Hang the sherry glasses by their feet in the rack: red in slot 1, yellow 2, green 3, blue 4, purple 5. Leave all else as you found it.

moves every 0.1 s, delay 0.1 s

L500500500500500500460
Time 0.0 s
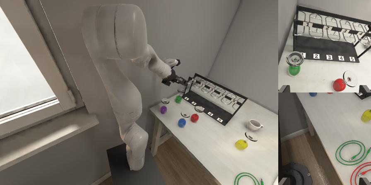C541 R602615257493581558599498514086e556516161 L559610400571565526555471422085e489516314

R501498497500501499500 L503497497501499501460
R503495492500503496500 L507493492504499503460
R504491485500504493500 L511489487507497503500
R505488480499506492500 L513489486510495502500e475507469
R507486477499507490500 L515489485512494501466e479508470
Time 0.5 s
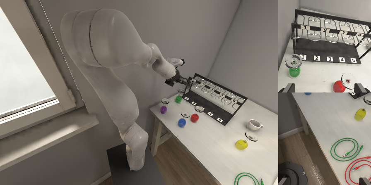C541 R604611251504582558599489508086e548517154 L564606396568565535559481422062e480518305

R507487478499507490500 L514491487512493500500e483507475
R506487479499507491500 L513494489511493499500e486506482
R506488480499506491500 L513496490510494498500e489504490
R505490483499505492500 L512498491509495497500e491502498
R504492486499505494500 L510500493507496497500
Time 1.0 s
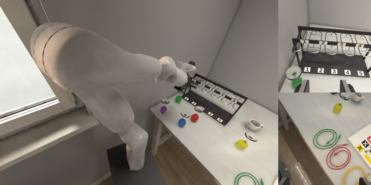C541 R608604239526579555596472496086e533523143 L572603390563554555568495427042e474520297

R504492487499504494500 L509502494506496498500
R503492488499504494500 L510500494506496498500
R504494489499504496500 L511502493506495498500
R502496493499502497500 L512505493505494497500
R502497495499502497500 L515505492504495497500
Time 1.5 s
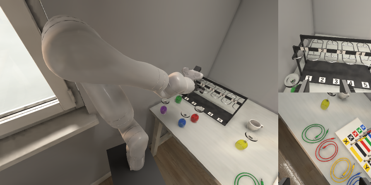C541 R610601234535578552593464491086e524526140 L577604387560546565574499432042e474519307

R501497495 L514505493504495497500
R502497495500501498500 L514506493505495497500
L514510492504494497500
L513513491502493498500
R500500500 L512515490502493499500
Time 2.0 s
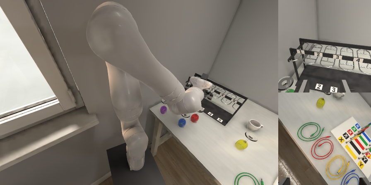C541 R610600232538577552592461489086e521528139 L585609382554538575581499442042e492516319

L512515490502492499500e555502516
L513518489502490499500e564506508
L514523486502488500500e575512499
L514527484503486501500e580519492
L514529482504484501500
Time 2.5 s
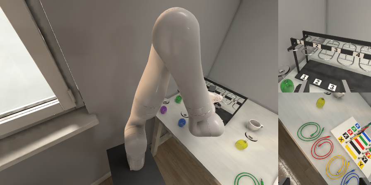C541 R610600232538577552592461489086e521528139 L592619376540536584590500457042e527521322

L513532481504483500500
L510535481505483500500
L507537485507483500500
L504539489508484499500
L500542495509485499500
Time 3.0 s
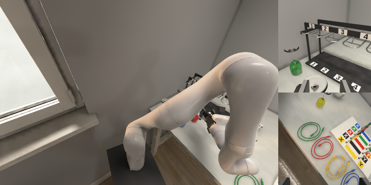C541 R610600232538577552592461489086e521528139 L596638367512526596599503487042e566544310

L497544503509486498500
L496543509509488498500
L495533511508492498500e532549495
L497521510506496499500
L498509507
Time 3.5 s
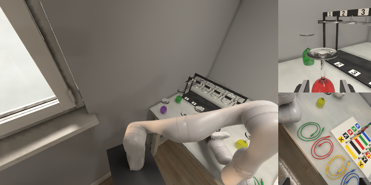C541 R610600232538577552592461489086e521528139 L594656370494510599600500506042e587572304

hold
hold
hold
L500501510
L499501520
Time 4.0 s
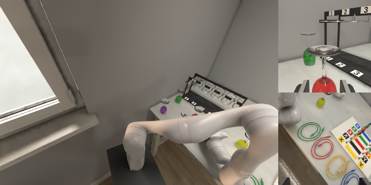C541 R610600232538577552592461489086e521528139 L594657372495510599600500505042e587572305

R500500500 L497500525
L499500521500500499464
L499500515
L500500507
L500500502
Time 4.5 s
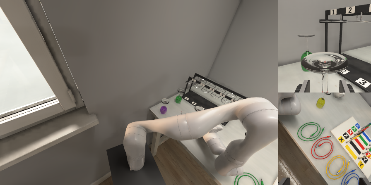C541 R610600232538577552592461489086e521528139 L594658382494510599600500506029e588572311

hold
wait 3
L500500500500500500497
hold
hold
L503493496500503500500
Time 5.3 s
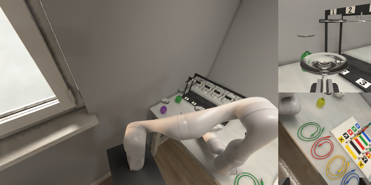C541 R610600232538577552592461489086e521528139 L593658382494510599600500506006e588572311

L508486491500505500500
L518484478500508500500
L527487467500510500500
L532489459500511500500e492493479
L533491459500511500500e493495481
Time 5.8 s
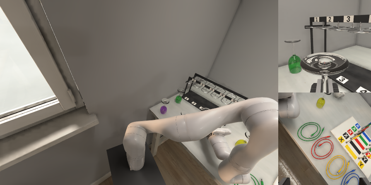C541 R610600232538577552592461489086e521528139 L605650369510511599600500490005e583566303

L533496460500512500500e495500479
L534501459500513500500e497505478
L532506460501513500500
L530510463501512500500
L520515476500509500500
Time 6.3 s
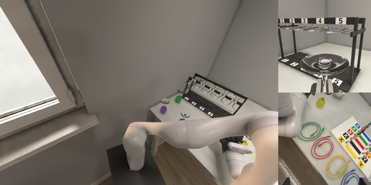C541 R610600232538577552592461489086e521528139 L623652347532510594595500468005e582569291

L509517489500506500516
L502513498
L500507500
L500502501
hold
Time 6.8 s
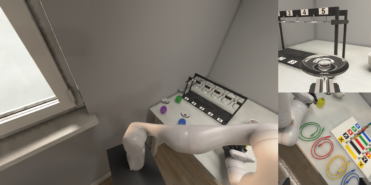C541 R610600232538577552592461489086e521528139 L625657344536510593593500463020e584574288

hold
hold
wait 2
L497500492
L492500483
L485500471
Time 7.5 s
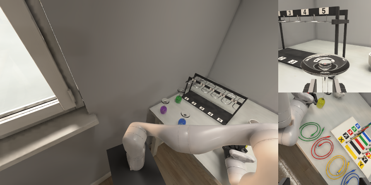C541 R610600232538577552592461489086e521528139 L624657342537510592593500463022e583573286

L478500469500498500520
L467501482500495500500e495503486
L458501503501492500500e499502496
L455501518501492500500
L456500523501492500500
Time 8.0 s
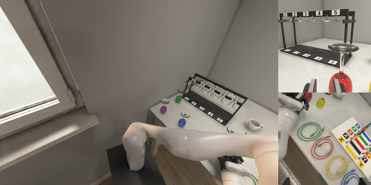C541 R610600232538577552592461489086e521528139 L608657334530510595595500470023e581574280

L457500527501491500500
L458500528501491500500
L457500529501491500500
L458500529500491500500e506502512
L459501529500491500500e508503514
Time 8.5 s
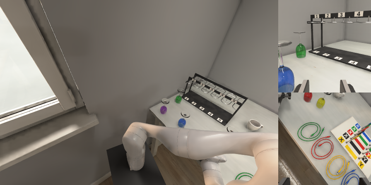C541 R610600232538577552592461489086e521528139 L584657348516508598599500484042e582574283

L461500527500491500500e507504513
L472500523500492500500
L484500518501494500500
L493501510500496501500
L498500504
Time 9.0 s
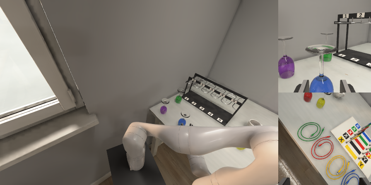C541 R610600232538577552592461489086e521528139 L569658360504508600600500496042e585576289

hold
hold
L500500510
L501500520
L500500525
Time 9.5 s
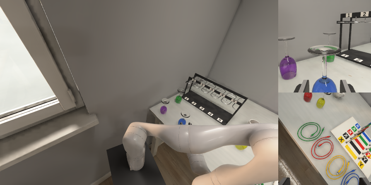C541 R610600232538577552592461489086e521528139 L569657363503508600600500497042e586575292

L501500522500501500464
L501500515
L501500507
hold
hold
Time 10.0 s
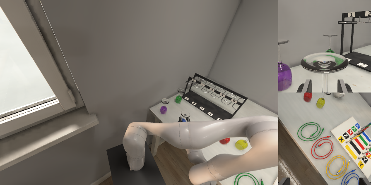C541 R610600232538577552592461489086e521528139 L569657372503508600600500497022e587575296

hold
L500500500500500500497
hold
hold
L502494500500502500500
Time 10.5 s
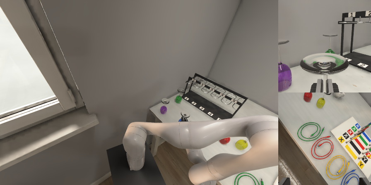C541 R610600232538577552592461489086e521528139 L569657372503508600600500497005e587575296

L508489502500505500500
L523489507500510500500e496489508
L538491512500514500500e499491513
L545490514500516500500e498489515
L548488513500517499500e494486509
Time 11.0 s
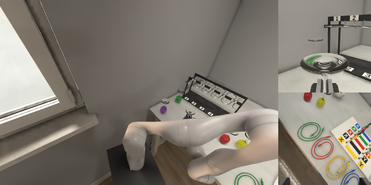C541 R610600232538577552592461489086e521528139 L581653376520508598598501480005e585569301

L546487513500517499500e492486503
L543488512500516500500e494487509
L541489511500515500500e496488519
L542490511500515500500
L537490510500514500500
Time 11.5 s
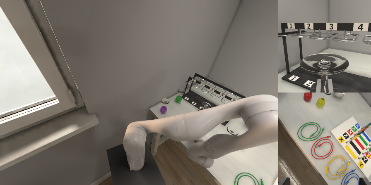C541 R610600232538577552592461489086e521528139 L606647383546508588589500454005e582563308

L528492509500511500500
L518495505500507500500
L508498502
hold
hold
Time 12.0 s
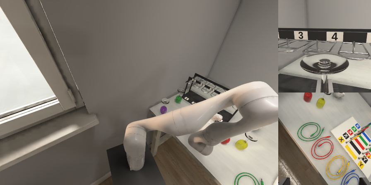C541 R610600232538577552592461489086e521528139 L616644387557508582582500443005e581560313

L507500507
L515500513
L521500518
L524500518
L524500519
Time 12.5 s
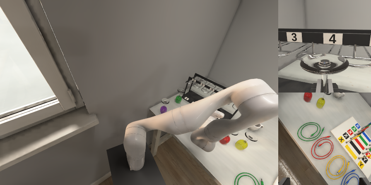C541 R610600232538577552592461489086e521528139 L623644393557508582582500442005e581560318

L523500518
L520500515
L515500512
L510501507499501500500
L505503504499501500516
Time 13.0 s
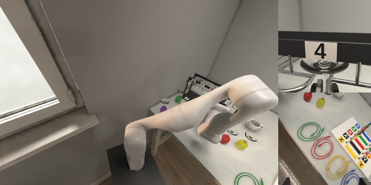C541 R610600232538577552592461489086e521528139 L634644401558508581582500442005e581561323

L502503502500500500500
L501502500
hold
hold
L500501500
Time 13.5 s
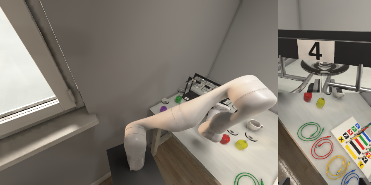C541 R610600232538577552592461489086e521528139 L635645402558508581582500442022e582561323

hold
hold
hold
hold
L494500493
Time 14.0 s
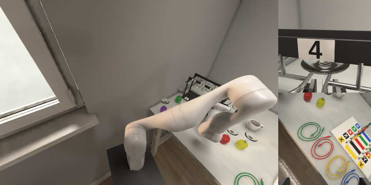C541 R610600232538577552592461489086e521528139 L635645402558508581582500442022e582562323

L487500484e498497494
L477500475
L468500473500499500520
L462502480500495500500
L460505493501490500500
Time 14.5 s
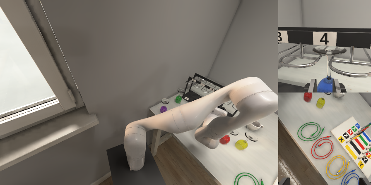C541 R610600232538577552592461489086e521528139 L621645390556509583583500444022e581560316

L458509510501487500500
L458512521501486500500
L456512529501484500500
L457513528501484500500e511518514
L458512528501485499500
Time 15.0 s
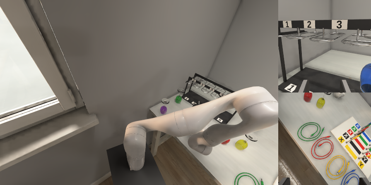C541 R610600232538577552592461489086e521528139 L598651400532507594595500468042e586568317

L458513528501485499500
L458512528500485500500
L462512527500485500500
L473508522500488500500
L486504516500492500500
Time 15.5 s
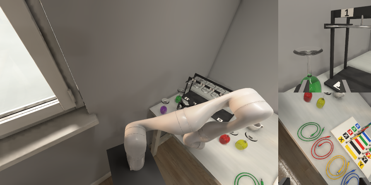C541 R610600232538577552592461489086e521528139 L577657414507506600600500493042e590576327

L494501509500495500500
hold
hold
L501499509e498499511
L502499519
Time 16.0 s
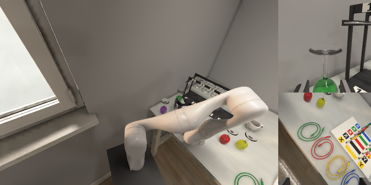C541 R610600232538577552592461489086e521528139 L575658417503506600600500497042e590576330

L501500525
L501500522500500500464
L500500516
L501500507
hold
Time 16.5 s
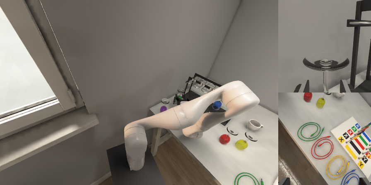C541 R610600232538577552592461489086e521528139 L576658427502506600600500498039e589576337

hold
hold
L500500500
L500500500500500500497
hold
hold
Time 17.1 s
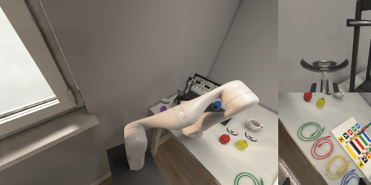C541 R610600232538577552592461489086e521528139 L576658427503506600600500497006e589576337

L503492497500503500500
L508485493500506500500
L519483481500510500500
L529486469500513500500
L534486461500514500500e495486475
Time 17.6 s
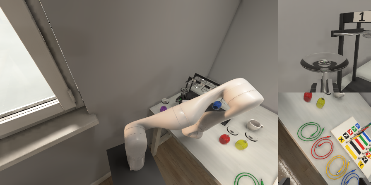C541 R610600232538577552592461489086e521528139 L584651419517506598599500483005e587570330

L534486461500514500500e493486477
L536488463500514500500e493487477
L536489468500513500500e493488481
L530491477500510500500e494491488
L522494484500507500500
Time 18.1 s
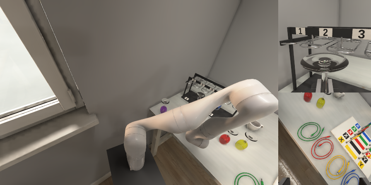C541 R610600232538577552592461489086e521528139 L603645402540507592592500460005e583562319

L511497493500504500500
hold
hold
hold
L500500500
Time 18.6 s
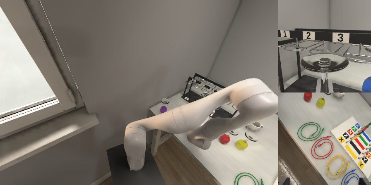C541 R610600232538577552592461489086e521528139 L606644400543507590590500457005e582561319

L500500500
L504500503
L511500509
L517500514
L522500517
L524500519
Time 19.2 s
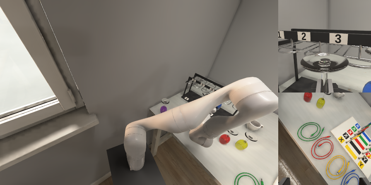C541 R610600232538577552592461489086e521528139 L611644404543507590590500457005e582561322

L524500520
L522500517
L518500513
L512500510
L507501506
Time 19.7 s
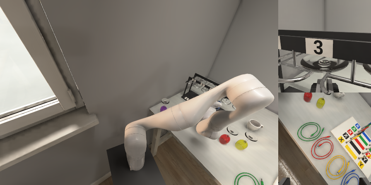C541 R610600232538577552592461489086e521528139 L622644414542506590591500458005e582562326

L504502502500501500516
L501503500
hold
hold
hold
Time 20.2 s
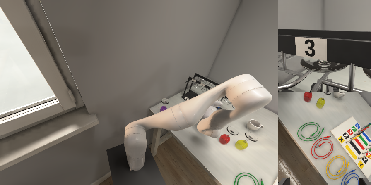C541 R610600232538577552592461489086e521528139 L624645415543506590590500457006e583563327

hold
hold
hold
hold
L496500492
L490500483
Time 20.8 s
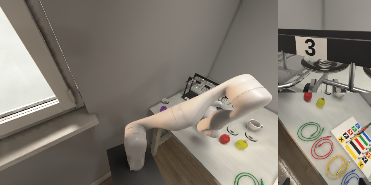C541 R610600232538577552592461489086e521528139 L624645415543506590590500457022e583563326

L480500472e499498486
L470500468500499500520e499498483
L468501463500500500500
L472502460
L479505456501500499500
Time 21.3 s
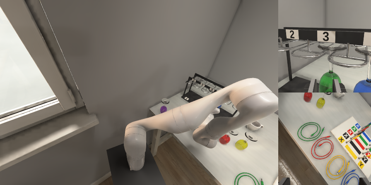C541 R610600232538577552592461489086e521528139 L611645397544507590590500456024e582562315

L488507452
L493508451501500500500
L494509450e498511461
L494509449501500500500e496511462
L495509449
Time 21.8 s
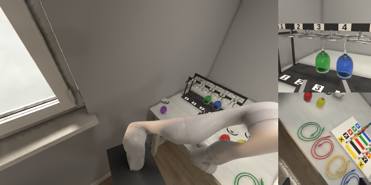C541 R610600232538577552592461489086e521528139 L605649371545506589589500455042e582567293

L496508450501500500500
L498508449
L504509450500500500500e491509470
L511510452e493510476
L524510462e498512484
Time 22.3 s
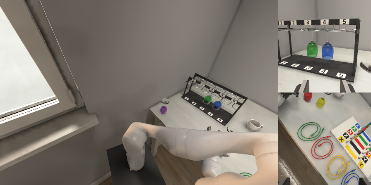C541 R610600232538577552592461489086e521528139 L605653343546505589589500454042e577572276

L535511472e503513492
L533508489501499499500e507512501
L524505498
L513503503500500500500
hold
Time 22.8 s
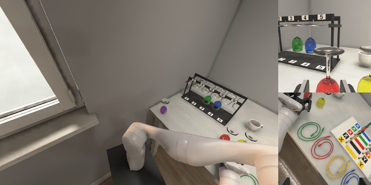C541 R610600232538577552592461489086e521528139 L620658334544504590590500456042e580577275

hold
hold
L504500509
L509500517
L511500523
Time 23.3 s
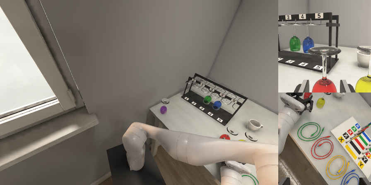C541 R610600232538577552592461489086e521528139 L622658338544504589590500455042e581576277

L510500520500500500464
L507500514
L504500506
L501500501
hold
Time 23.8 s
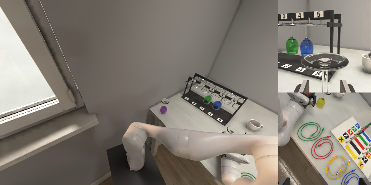C541 R610600232538577552592461489086e521528139 L625658344544504589590500455040e583576281

hold
hold
hold
L500500500500500500497
hold
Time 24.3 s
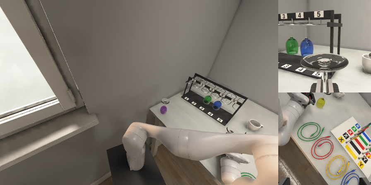C541 R610600232538577552592461489086e521528139 L625658344544504589590500455006e583576281

hold
L497492505
L494485513500498500500
L487483528500497500500
L480487541500497500500e501484524
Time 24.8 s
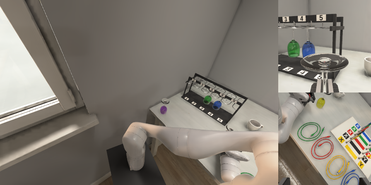C541 R610600232538577552592461489086e521528139 L623654348543504590590500457005e581571285

L477489548500497500500e503487528
L477491548500497500500e503490527
L476494548500497500500e504494527
L476496549500497500500e506497528
L476498548500497500500e507500529
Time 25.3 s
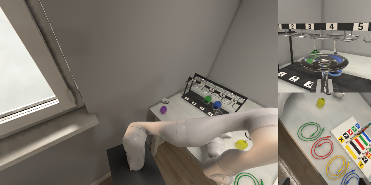C541 R610600232538577552592461489086e521528139 L610649374538504593593500462005e583567300

L476499548500496500500e507502531
L476501548500496500500e507504533
L476500549500497500500e506505536
L476498549500497500500e504502538
L477495548500497500500
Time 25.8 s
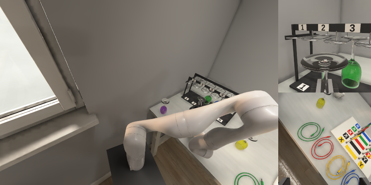C541 R610600232538576552592461489086e521528139 L596648401532504595595500468005e586568319

L478493547500498501500
L479491546500498500500
L483492537500498500500
L489494525500498500500
L495497512
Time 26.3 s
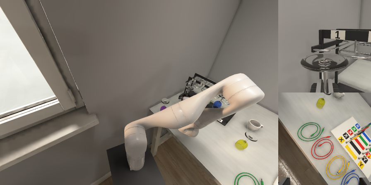C541 R610600232538576552592461489086e521528139 L584645425527504596596500473005e583566336

hold
hold
hold
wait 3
L501500500
hold
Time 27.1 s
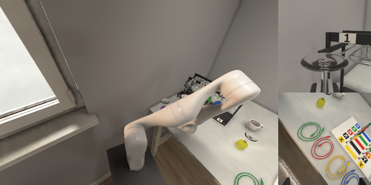C541 R610600232538577552592461489086e521528139 L584644426526504596596500474005e583566337

L501500500
hold
hold
L507499505
L515499511e496496507
L520500516
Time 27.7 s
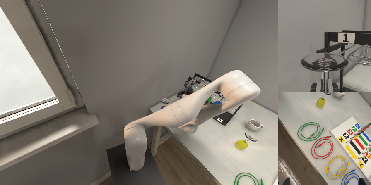C541 R610600232538577552592461489086e521528139 L587644428527504596596500473005e582565338

L522500518
L524500519
L522499518
L520500514
L515500511
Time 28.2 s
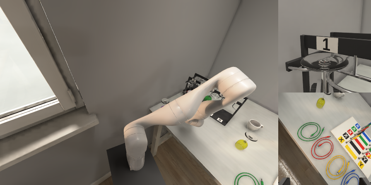C541 R610600232538577552592461489086e521528139 L598644438526504596597500474005e581565341

L510502508
L505502505500500500516
L502503502
hold
L500501500
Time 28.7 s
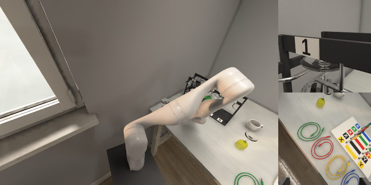C541 R610600232538577552592461489086e521528139 L602645441526504596597500474005e582566342

hold
hold
hold
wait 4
L499500500
hold
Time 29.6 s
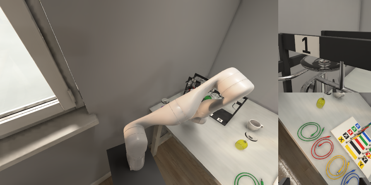C541 R610600232538577552592461489086e521528139 L602645441526504596596500474022e582566342

hold
hold
L497500492
L493500483
L485500473
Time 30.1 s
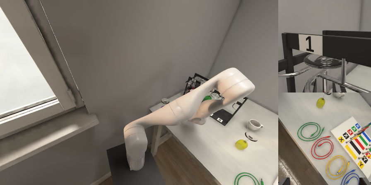C541 R610600232538577552592461489086e521528139 L601645437526504596596500474022e582566340

L475500468
L469501466500497500500
L466502467500494500520e504502480
L467505467500491500500e506505477
L470508467500488500500e507508474
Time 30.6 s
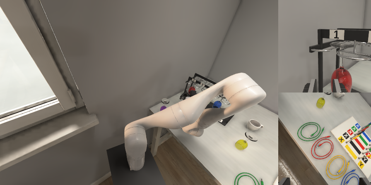C541 R610600232538577552592461489086e521528139 L585646419519505598598500481022e584566329

L472509466500487500500e506508478
L470511466500487500500e506509480
L470511465500487500500e506510477
L471510465500487500500e505510475
L469510465500486501500e504510477
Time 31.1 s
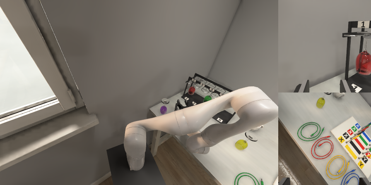C541 R610600232538577552592461489086e521528139 L567652397495505600600500505042e587570317

L467511466500485500500e504510480
L463512473500486500500e505512487
L459512483500486500500
L463510494500488500500
L474507503500490500500
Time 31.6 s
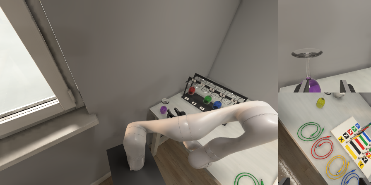C541 R610600232538577552592461489086e521528139 L550657387475505597597500525042e590577310

L485504507499493500500
hold
L499500500500499500500
L500500500
hold
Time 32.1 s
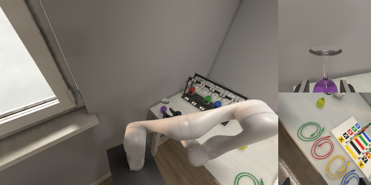C541 R610600232538577552592461489086e521528139 L546658388469505595595500531042e591577313

L499500506
L495500515
L493500522
L493500523500500500464
L494500517e501502517
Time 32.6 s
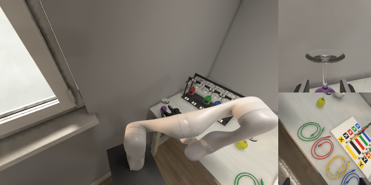C541 R610600232538577552592461489086e521528139 L543657397468505595595500532042e591578319

L497500509
L499500503
hold
hold
hold
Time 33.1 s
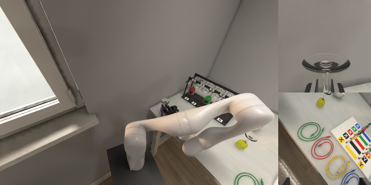C541 R610600232538577552592461489086e521528139 L542657399468505595595500532006e591578322

hold
L500500500500500500497
hold
hold
L502495500500503500500
L506490499500506500500
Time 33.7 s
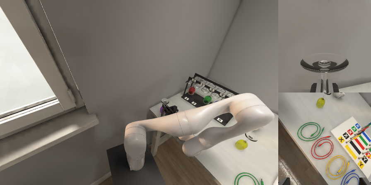C541 R610600232538577552592461489086e521528139 L542657399470505595595500530005e591578322

L516488495500510500500
L529488491500515500500
L539488487500517500500
L545490485500517500500e492488480
L549491483500517500500e492489483
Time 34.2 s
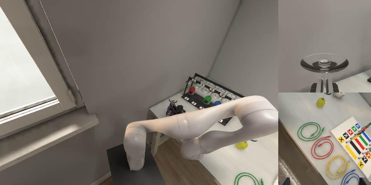C541 R610600232538577552592461489086e521528139 L559650394496506600600500504005e588572311

L549492484500517500500
L548494484500518500500
L547495484501518500500
L547495484501518500500
L547496484500518500500e497496497
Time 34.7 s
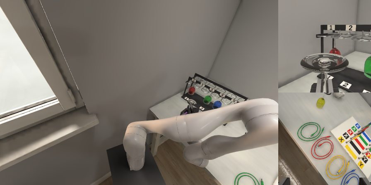C541 R610600232538577552592461489086e521528139 L586647386528505596596500472005e584567304

L546497484500518500500e499497501
L545498484500518500500
L543498485500518500500
L542498485500519500500
L540498486500519500500
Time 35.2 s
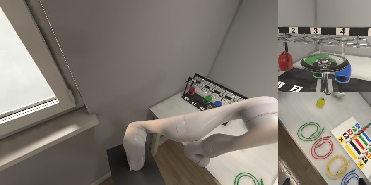C541 R610600232538577552592461489086e521528139 L611646378558505581582500442005e584566305

L538497486500518499500
L535497487500518499500
L531497488500517500500
L523498491500514500500
L515498494500510500500
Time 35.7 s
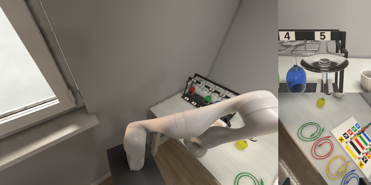C541 R610600232538577552592461489086e521528139 L629644371580505560560500420005e584565311

L507499499
L502499501500502500500
hold
hold
L502501508
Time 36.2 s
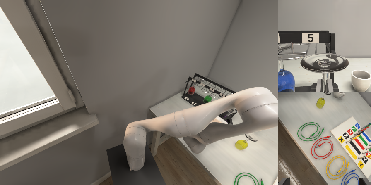C541 R610600232538577552592461489086e521528139 L631644371583505556556500417005e584565313

L505500517
L507500522
L510499520
L512500518
L514499514
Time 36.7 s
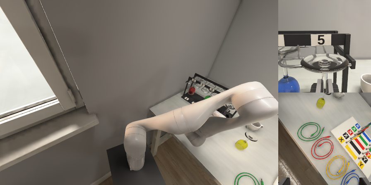C541 R610600232538577552592461489086e521528139 L635644380582505556556500417005e584564320

L516500513
L517500515
L516500513
L513500510
L509501506
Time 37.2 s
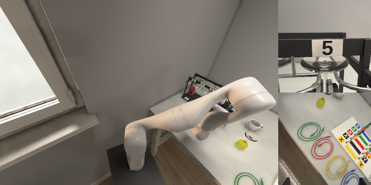C541 R610600232538577552592461489086e521528139 L644644388583505556556500417005e583564324

L504502504500500500516
L501503501
L500503500
hold
hold
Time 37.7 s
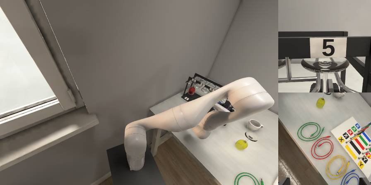C541 R610600232538577552592461489086e521528139 L645645389582505556556500417018e584565325

hold
hold
hold
hold
L493500496
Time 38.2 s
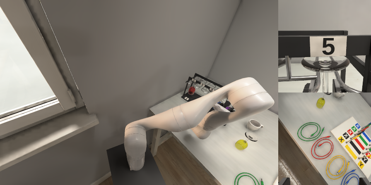C541 R610600232538577552592461489086e521528139 L645645389583505556556500417022e584565325

L485500490
L478500479
L473500470
L476501462500500500500
L482504458500499500520
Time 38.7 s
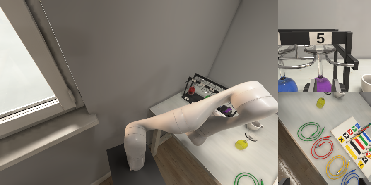C541 R610600232538577552592461489086e521528139 L633645376583506556556500417022e585565317

L487508455
L489512455
L489513455500500500500e503517463
L489513454e501516463
L492514455500501500500
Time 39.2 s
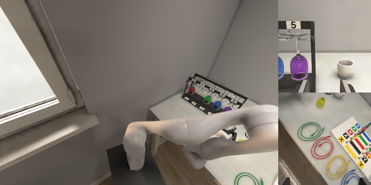C541 R610600232538577552592461489086e521528139 L626652349583506556556500417042e586572297

L497514455
L508513458
L519512463
L521508478500500501500
L518504490
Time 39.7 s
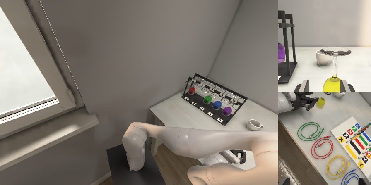C541 R610600232538577552592461489086e521528139 L632657331583506555555500417042e583576283

L511501498
hold
hold
hold
hold
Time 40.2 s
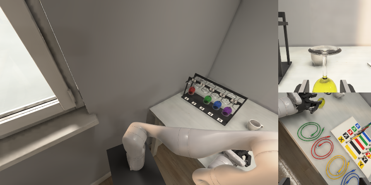C541 R610600232538577552592461489086e521528139 L635658331583507555555500417042e583575283

L500500500
L505500503
L512500508
L518499512
L520500512e506498517
L516500510500501500464
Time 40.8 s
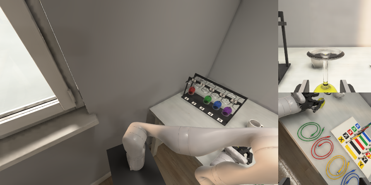C541 R610600232538577552592461489086e521528139 L641657334583506555555500417042e585575289

L509500507
hold
hold
L500500500
hold
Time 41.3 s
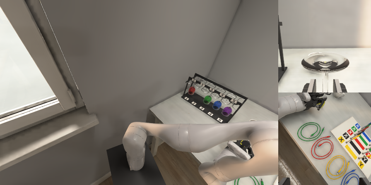C541 R610600232538577552592461489086e521528139 L644658337584506555555500416009e585574291

L500500500500500500497
hold
hold
L498493504500497500500
L493487510500495500500
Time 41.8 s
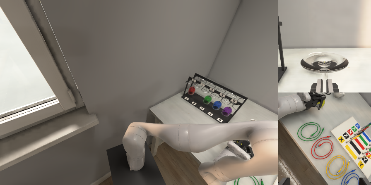C541 R610600232538577552592461489086e521528139 L644657337583507555555500417005e585573291

L485484522500493499500
L476488535500491500500
L473489542500491500500
L472491542500491500500
L471492543500490500500e501493520
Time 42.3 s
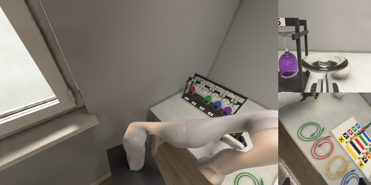C541 R610600232538577552592461489086e521528139 L633650353574507567567500426005e583567297

L471492542500491500500e501494522
L471494543500491500500e502496521
L471494544500490500500e502497522
L472495543500491500500
L472496544500491500500
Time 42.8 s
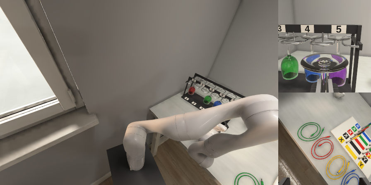C541 R610600232538577552592461489086e521528139 L617647376562507578579500438005e583564310

L473497544500491500500
L475496544500491500500
L477496546500491500500e499497532
L480497544500492500500e497497533
L485498535500494500500
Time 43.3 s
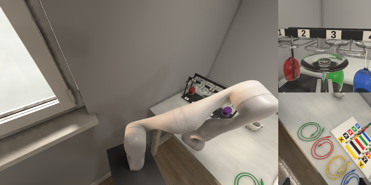C541 R610600232538577552592461489086e521528139 L602645401548507588588500452005e583563325

L490498524500496500500
L495499511
L498499503500499500500
hold
hold
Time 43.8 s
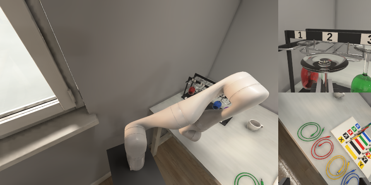C541 R610600232538577552592461489086e521528139 L598644410543507590590500457005e582563330

L501500500
hold
hold
L501500500
hold
hold
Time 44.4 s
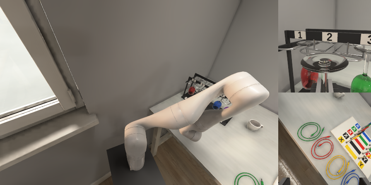C541 R610600232538577552592461489086e521528139 L599644410543507590590500457005e582563330

hold
L502500508
L505500516
L507500521
L510499519
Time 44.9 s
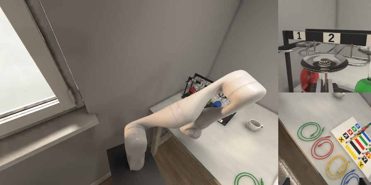C541 R610600232538577552592461489086e521528139 L601644415543506590590500457005e582563334

L511499518
L514499515
L518500514
L519500515
L517500513
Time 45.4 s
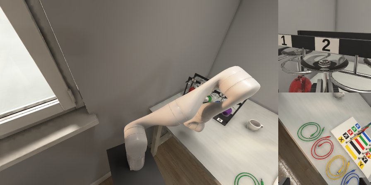C541 R610600232538577552592461489086e521528139 L609644425543506590590500457005e580562338

L513500510
L508502506
L505503503500500501516
L502503501
L501501500
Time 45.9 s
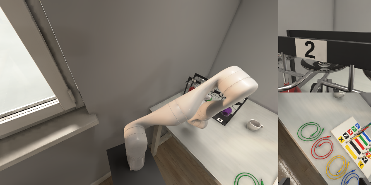C541 R610600232538577552592461489086e521528139 L613645428543507590590501457005e581563339

hold
hold
L500501500
hold
hold
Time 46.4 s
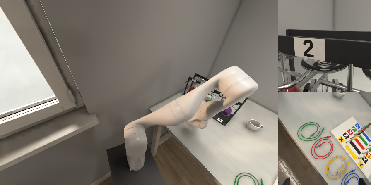C541 R610600232538577552592461489086e521528139 L613645428543507590590500457022e581563339

hold
hold
hold
L499500500
hold
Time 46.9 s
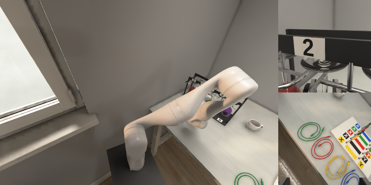C541 R610600232538577552592461489086e521528139 L613645428543507590590501457022e581563339

hold
hold
hold
hold
hold
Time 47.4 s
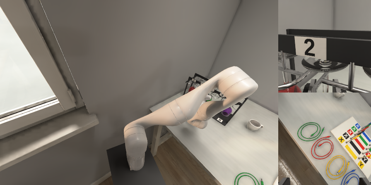C541 R610600232538577552592461489086e521528139 L613645428543507590590501457022e581563339

hold
L495500492
L489500482
L481500471
L474498467499500500540e500496485
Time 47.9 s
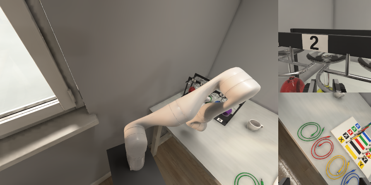C541 R610600232538577552592461489086e521528139 L607645419543507590590501457022e581563335

L473489467496500501540e485477484
L478480471493499503540e466455483
L485473478491499505540
L490469486490499506540
L492468491490500505540
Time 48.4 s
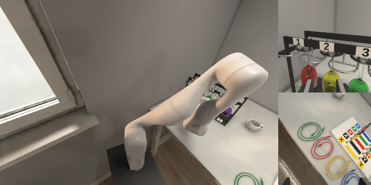C541 R610600232538577552592461489086e521528139 L598634407541521589591500458045e561539327

L493474491491500504540
L494482494493500503527
L498491497
L499497500
hold
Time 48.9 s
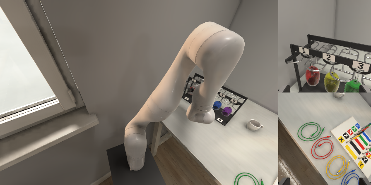C541 R610600232538577552592461489086e521528139 L596626404541531586590500457085e541526324

hold
hold
hold
hold
hold
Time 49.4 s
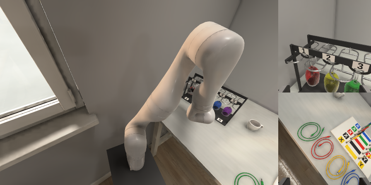C541 R610600232538577552592461489086e521528139 L596626404541531586590500457085e541526324

hold
hold
hold
hold
hold
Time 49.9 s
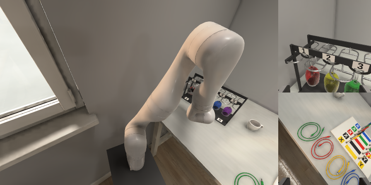C541 R610600232538577552592461489086e521528139 L596626404541531586590500457085e541526324

done
